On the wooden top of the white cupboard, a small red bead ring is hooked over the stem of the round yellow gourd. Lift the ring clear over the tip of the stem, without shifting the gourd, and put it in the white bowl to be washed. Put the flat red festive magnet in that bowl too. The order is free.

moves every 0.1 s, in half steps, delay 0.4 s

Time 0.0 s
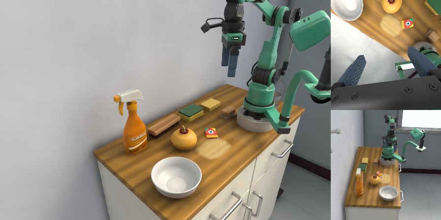C529 R541558408500600500503500600076

hold
R500508504
R499522513501500498500
R498544525500500494500
R497566538499498491500
R498582547499498491500
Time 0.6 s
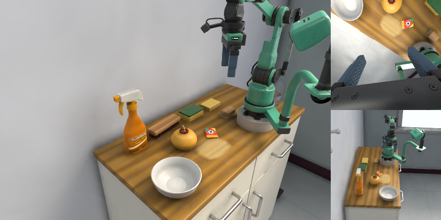C529 R541558408500600500503500600076

R499588549500498489500
R499592549500498489500
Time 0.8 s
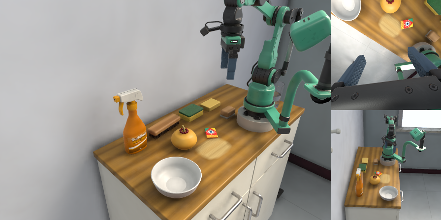C529 R540561410501600500503500600076

R497592549502498490500
R497594549502500490500
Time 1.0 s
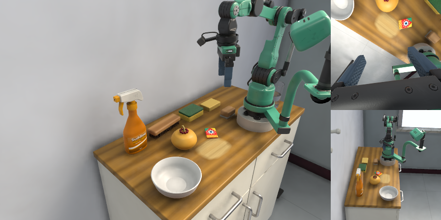C529 R540569414505600500502500600076

R498594547500500489500
R497596544500498489500
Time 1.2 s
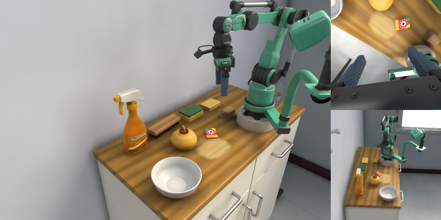C529 R540579420509600500501500600076

R496594540500498489500
R499588534499498491500
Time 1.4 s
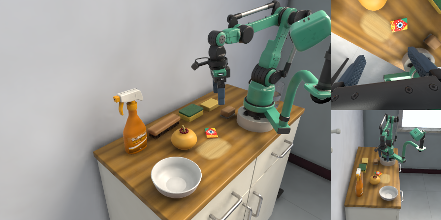C529 R540589425513599500501500600076

R499580528501498492500
R501562518
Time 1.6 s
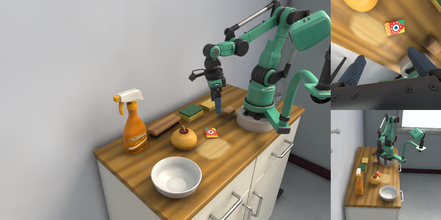C529 R540599430517599500501500600076

R500544511502500496500
R500524504
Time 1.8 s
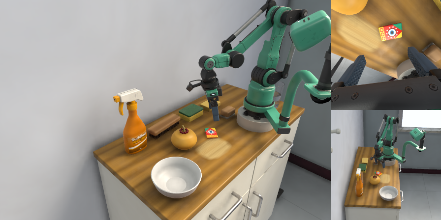C529 R539610434521598500500500600076

hold
hold
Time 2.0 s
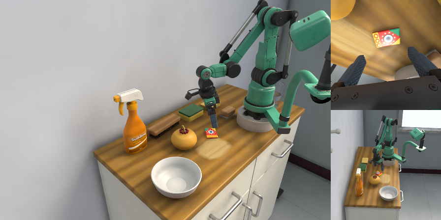C529 R539618437523597500499500600076

R500502500
R498514499
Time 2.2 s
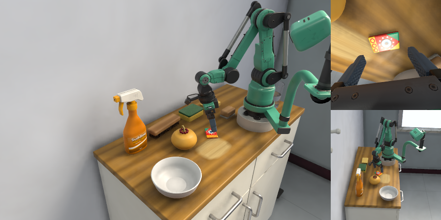C529 R539622438524597501499500600076

R496526498
R498532499
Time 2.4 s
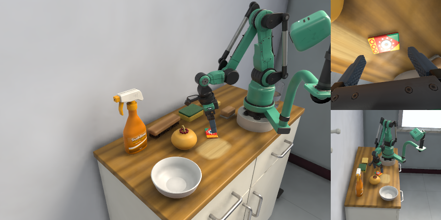C529 R539622438524597501499500600076

R500530500
R498524499
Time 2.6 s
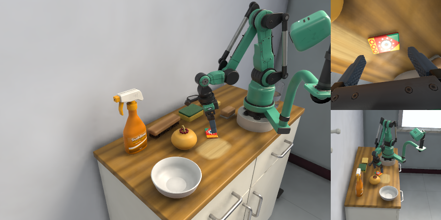C529 R539623438524597501499500600076

R498516499
hold
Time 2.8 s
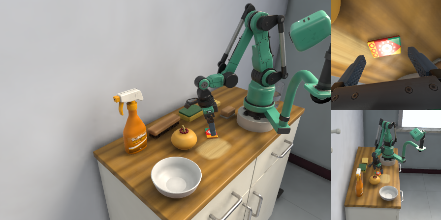C529 R539626438524597501499500600076

R500502500
R500500500498500499477
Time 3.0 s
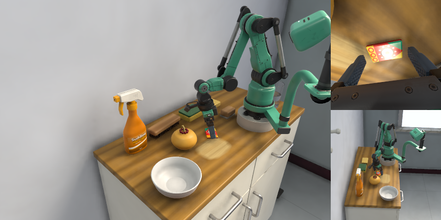C529 R539629438524597501499500600076

hold
hold
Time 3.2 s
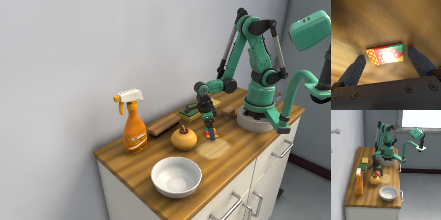C529 R539631437524597501499500600076

hold
hold
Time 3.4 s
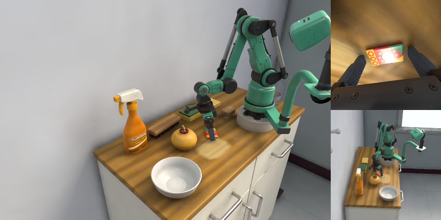C529 R539631437524597501499500600076

hold
hold
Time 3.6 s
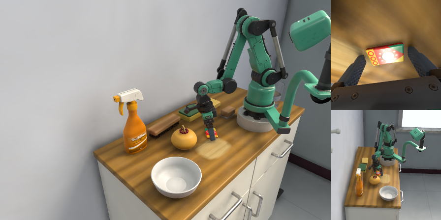C529 R539631437525597500499500600061

R500500500500500500496
hold
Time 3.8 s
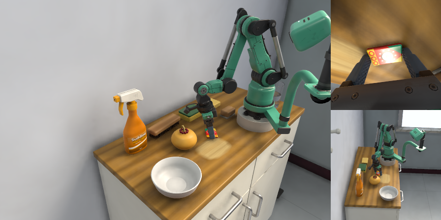C529 R539631437525597500499500600057

hold
R500492500
R501480498
R499464497
R497452497
R498454495
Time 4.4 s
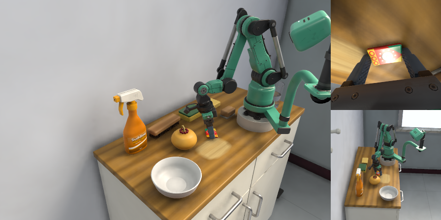C529 R539631437525597500499500600056

R500466496
R499480497
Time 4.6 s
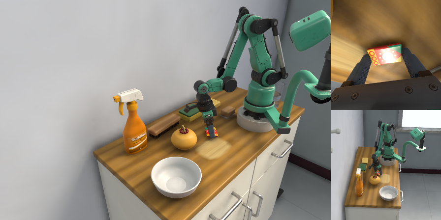C529 R539629437525597500499500600056

hold
R500500500
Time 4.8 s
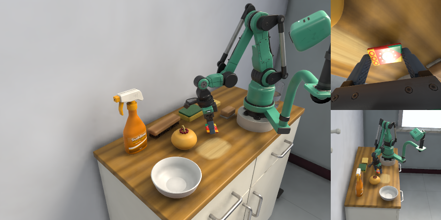C529 R539623437525597500499500600056

hold
R500498500
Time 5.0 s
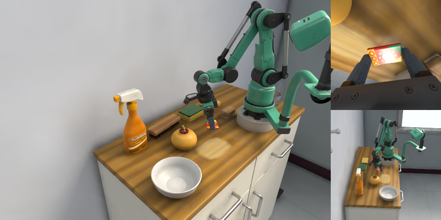C529 R539619436525597500499500600056

R496482494
R491466485500502500500
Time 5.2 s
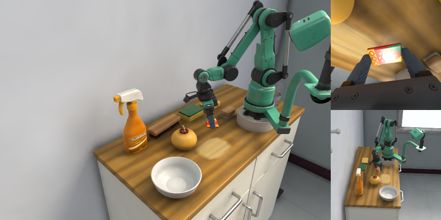C529 R538619436525597500499500600056

R479452463500508500500
R465448438500512500500
R455458416500514500500
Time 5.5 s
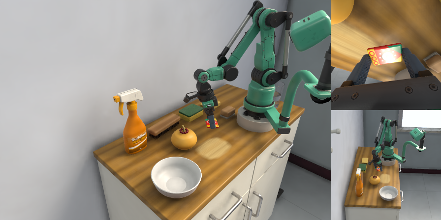C529 R538618436525597500499500600056

R450478408500516500500
R445492403499516502500
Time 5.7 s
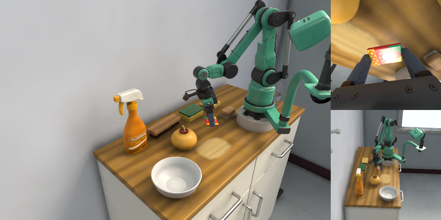C529 R537615435525597500500500600056

R444498401499516502500
R444502401499516502500
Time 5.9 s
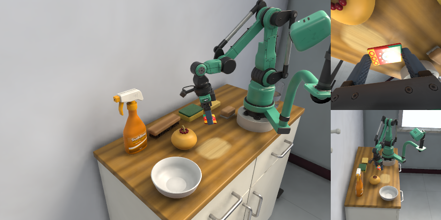C529 R534609429525597499504500600056

R445504399498516499500
R444508401498516499500
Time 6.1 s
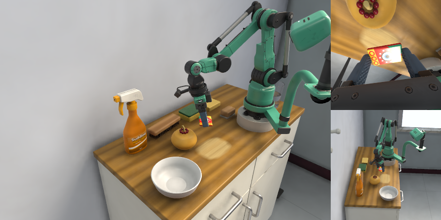C529 R528606419525597498510499600056

R445516403499516502500
R452534413499516502500
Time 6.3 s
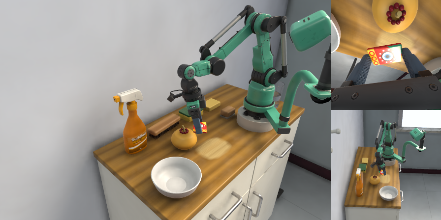C529 R522606408524597497515499599056

R459552427498514499500
R471562449498512499500
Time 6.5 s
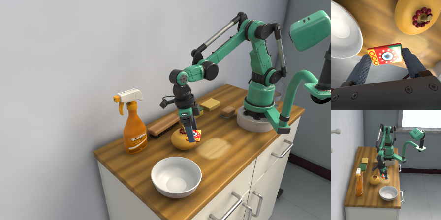C529 R516606398524597495521499598056

R481564468500510500500
R488556482500508500500
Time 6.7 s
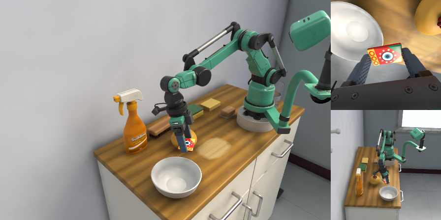C529 R510607387523597494527499596056

R494546489
R496532494500502500500
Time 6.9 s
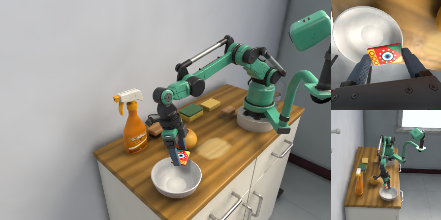C529 R506612379523597493532500595056

R499518497500502500510
R500508500500500500508
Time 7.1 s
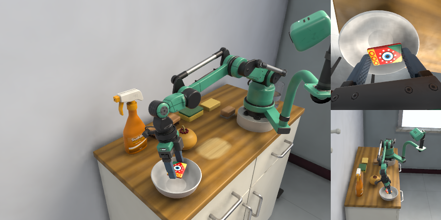C529 R504619376523597492535500594056

hold
hold
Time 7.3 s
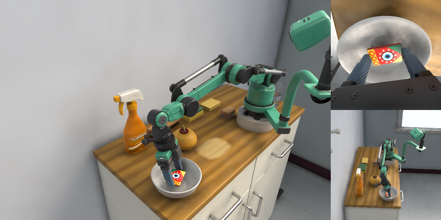C529 R503625374523597491537500593056

hold
hold
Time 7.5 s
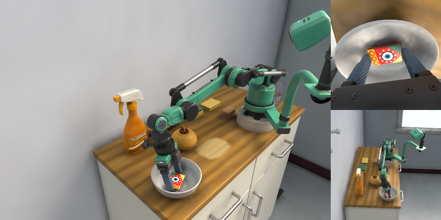C529 R503627374523597491538500593056

hold
hold
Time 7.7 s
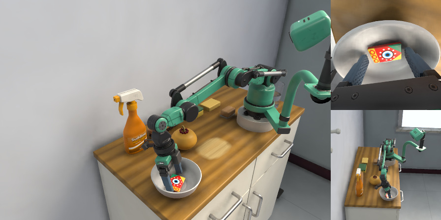C529 R503627374523597491537500593066

hold
R499486502
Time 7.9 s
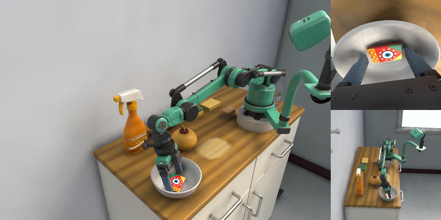C529 R503627374523597491537500593066

R501468507499502502500
R503440519501502507500
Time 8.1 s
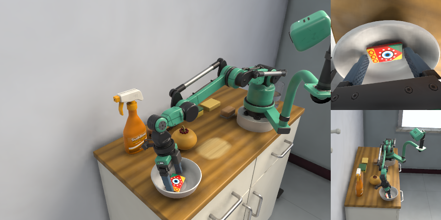C529 R503627374523597491537500593064

R505420530504502510484
R508418553507504514500
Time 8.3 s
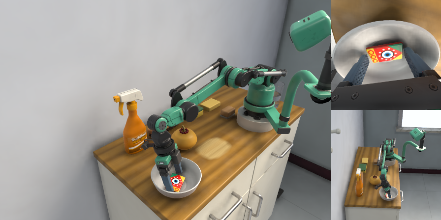C529 R503627374523597491537500593064

R514432575507504514500
R518454592507502514500
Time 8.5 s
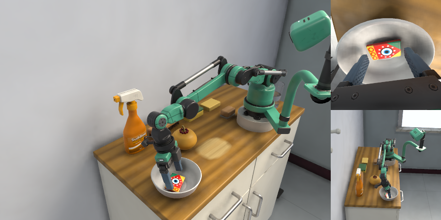C529 R503624375523597491538500593064

R521476602505502513500
R521490606505504513500
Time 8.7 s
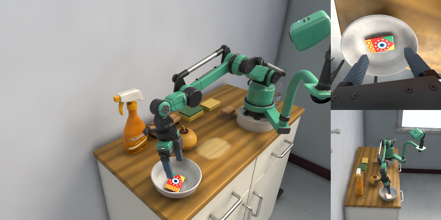C529 R503615378519598492539500592064

R521498602507504514500
R517504589506502511500
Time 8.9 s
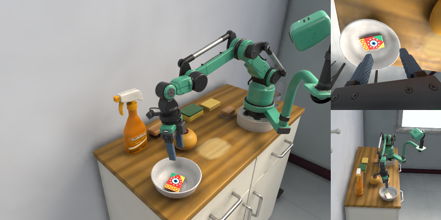C529 R505607386513599495540500592048

R513506573505502509500
R509508551
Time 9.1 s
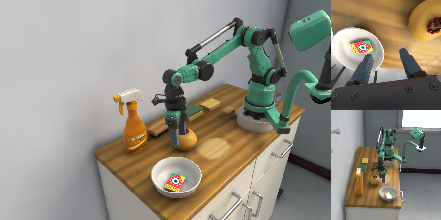C529 R507605397508600496541500591048

R506508528
R503506514
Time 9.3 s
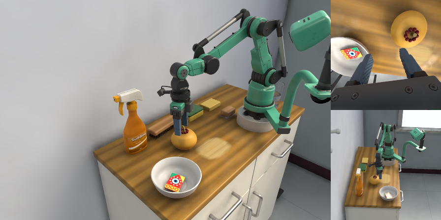C529 R510604408503600499542500591048

hold
hold
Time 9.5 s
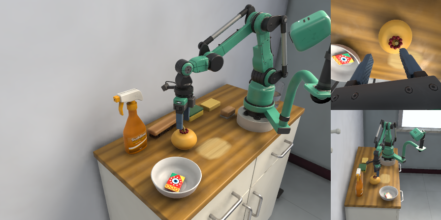C529 R511605417499600500543500590048

hold
R501510498
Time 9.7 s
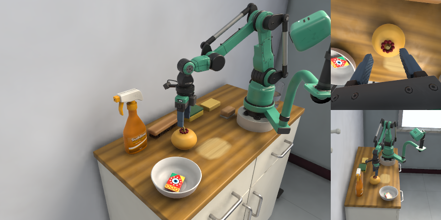C529 R512606419499600501543500590048

R500522500
R500530500501500498500
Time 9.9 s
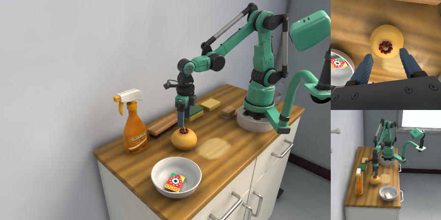C529 R512606420499600501543500590048

R500532500
R500530500
R500524500
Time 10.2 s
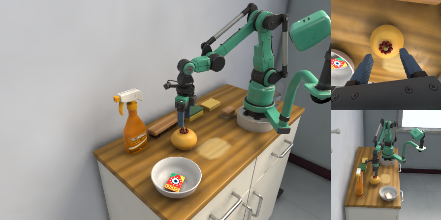C529 R512607420499600501543500590048

R500516500
R500510500
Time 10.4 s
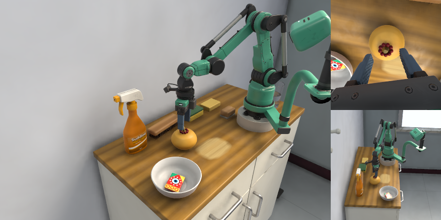C529 R512610420499600501543499590048

hold
hold
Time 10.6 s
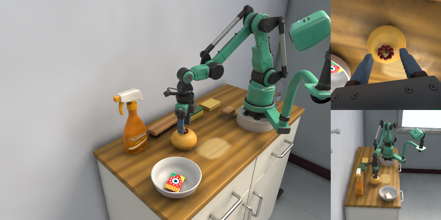C529 R512614420500600501543499590048

R500500500500500500479
hold
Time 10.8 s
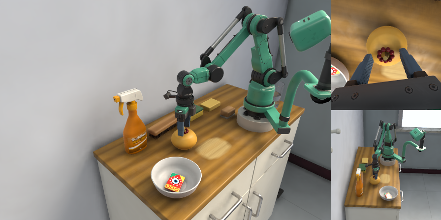C529 R512615420500600501543499590048

hold
hold
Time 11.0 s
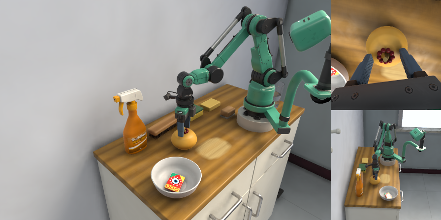C529 R512616420500600501543499590048

hold
hold
R500500500500500500494
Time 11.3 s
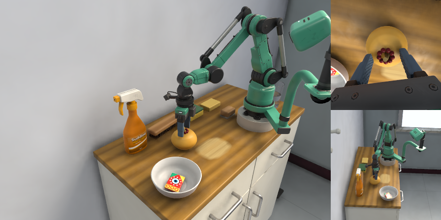C529 R512616420500600501543499590040

hold
hold
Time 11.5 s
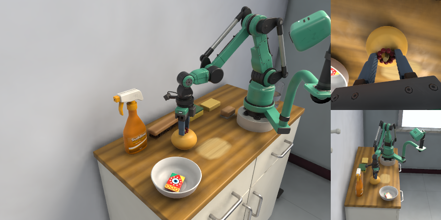C529 R512616420500600501543499590031

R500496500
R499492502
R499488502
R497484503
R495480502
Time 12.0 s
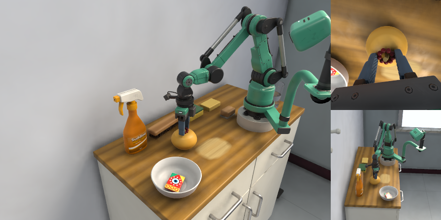C529 R512616420500600501543499590031

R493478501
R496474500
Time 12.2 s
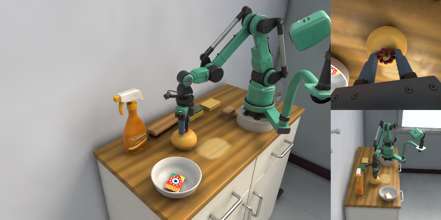C529 R512615420500600501543499590031

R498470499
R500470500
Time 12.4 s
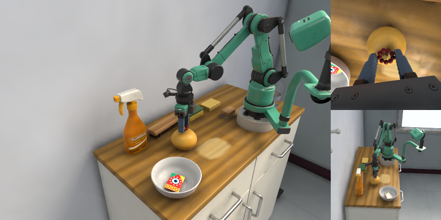C529 R512613420500600501543499590031

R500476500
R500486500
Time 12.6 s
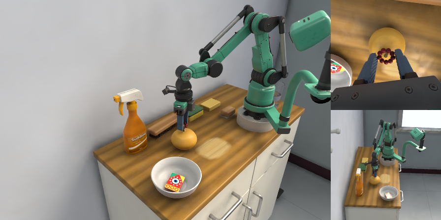C529 R511610420500600501543499590032

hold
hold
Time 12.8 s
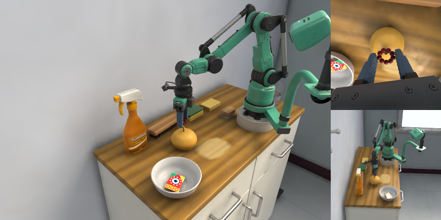C529 R511607420500600501543499590032

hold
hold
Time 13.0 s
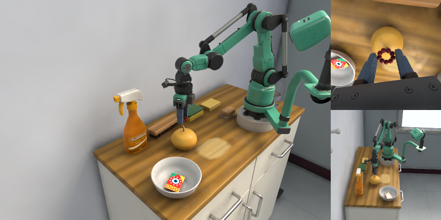C529 R511605420500600501543499590032

hold
R499500482
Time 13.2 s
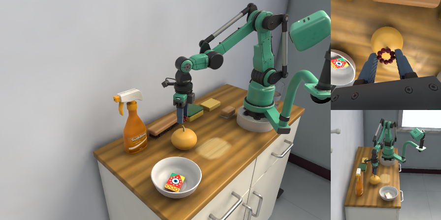C529 R511604420500600501543499590031

R500500459
R501500431
R499500409500498500500
R498500395
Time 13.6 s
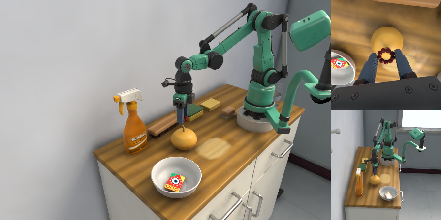C529 R511605420500600501543499590031

R498502391498496499500
R499510393
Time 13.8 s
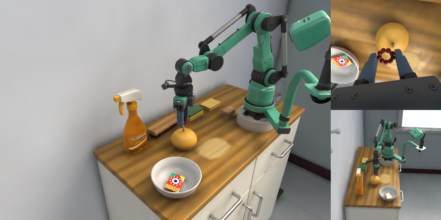C529 R511605414500600501543499590031

R500522396497496501500
R499540413
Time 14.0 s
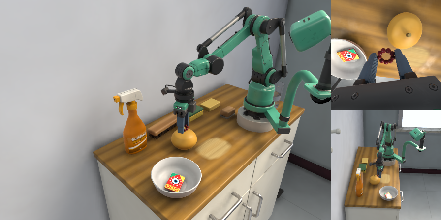C529 R510605404500600502542498591031

R498556432498498499500
R499562454498498499500
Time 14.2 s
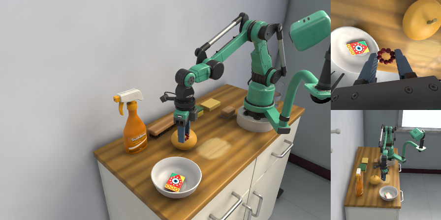C529 R510605392500600501541499591031

R499562471
R501554483
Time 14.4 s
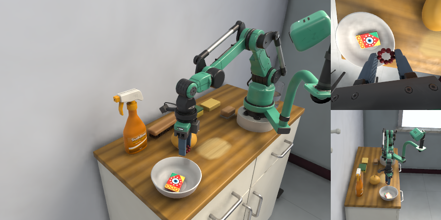C529 R510608381500600501540499592031

R499542491500498500500
R500530496
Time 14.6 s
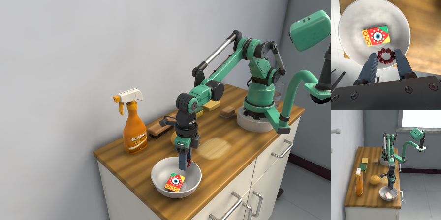C529 R510616374500600500539500592031

R501518498500500500510
R500508500500500500507
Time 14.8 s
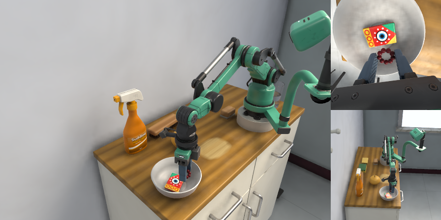C529 R510621372500600500539500592031

hold
hold
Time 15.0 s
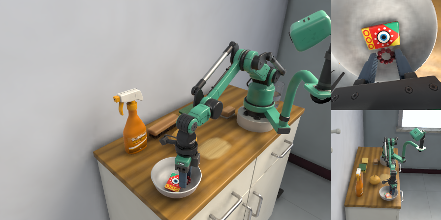C529 R510625371500600500538500592031

hold
hold
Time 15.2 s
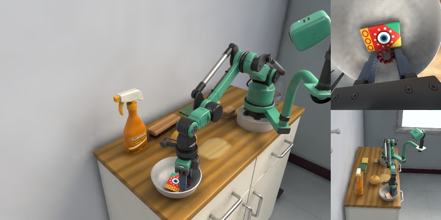C529 R510627371500600500539500592033

hold
hold
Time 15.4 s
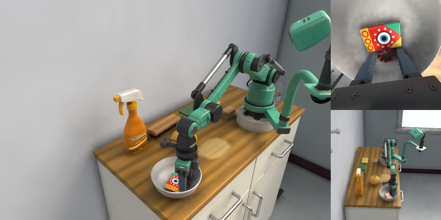C529 R510627371500600500538500592038

R500490500
R500478500500500500538
R500462500
R502444501
R507426505
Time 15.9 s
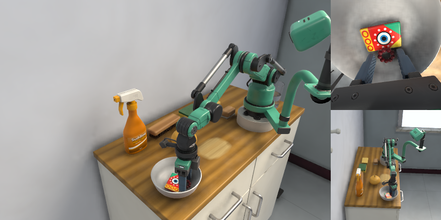C529 R510627371500600500538500592038

R511418511
R515422517
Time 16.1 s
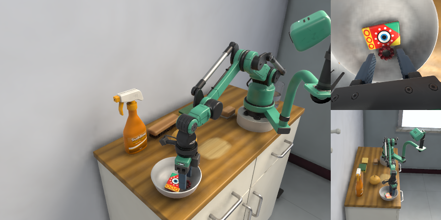C529 R510622371500600500538500592038

R516432520
R514452514
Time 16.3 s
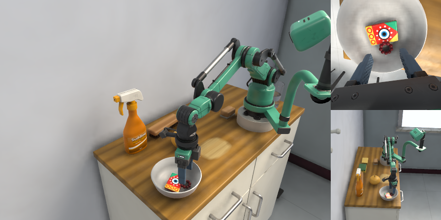C529 R510617371500600500538500592059

R509470510
hold
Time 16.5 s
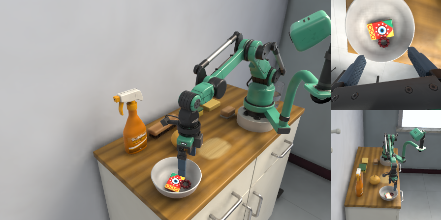C529 R511608373500600500538500592076

hold
R500500500
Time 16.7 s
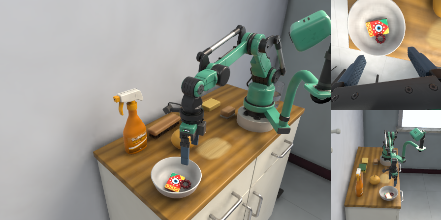C529 R513601375500600500538500592076

hold
hold
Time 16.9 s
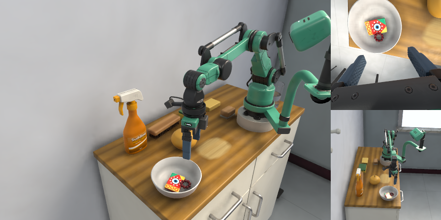C529 R514598376500600500538500592076

hold
hold
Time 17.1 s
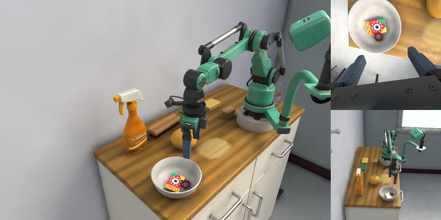C529 R514598376500600500538500592076

hold
hold
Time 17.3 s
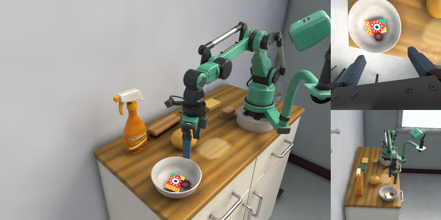C529 R514598376500600500538500592076

hold
hold
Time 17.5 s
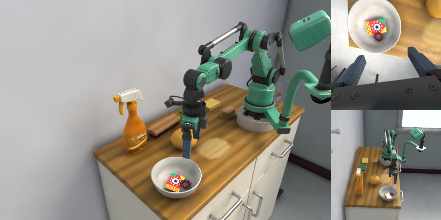C529 R514598376500600500538500592076

hold
hold
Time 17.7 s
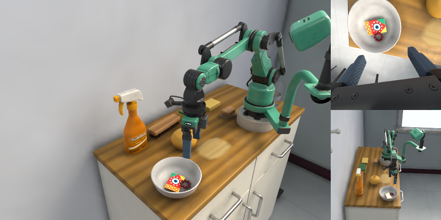C529 R514598376500600500538500592076

done
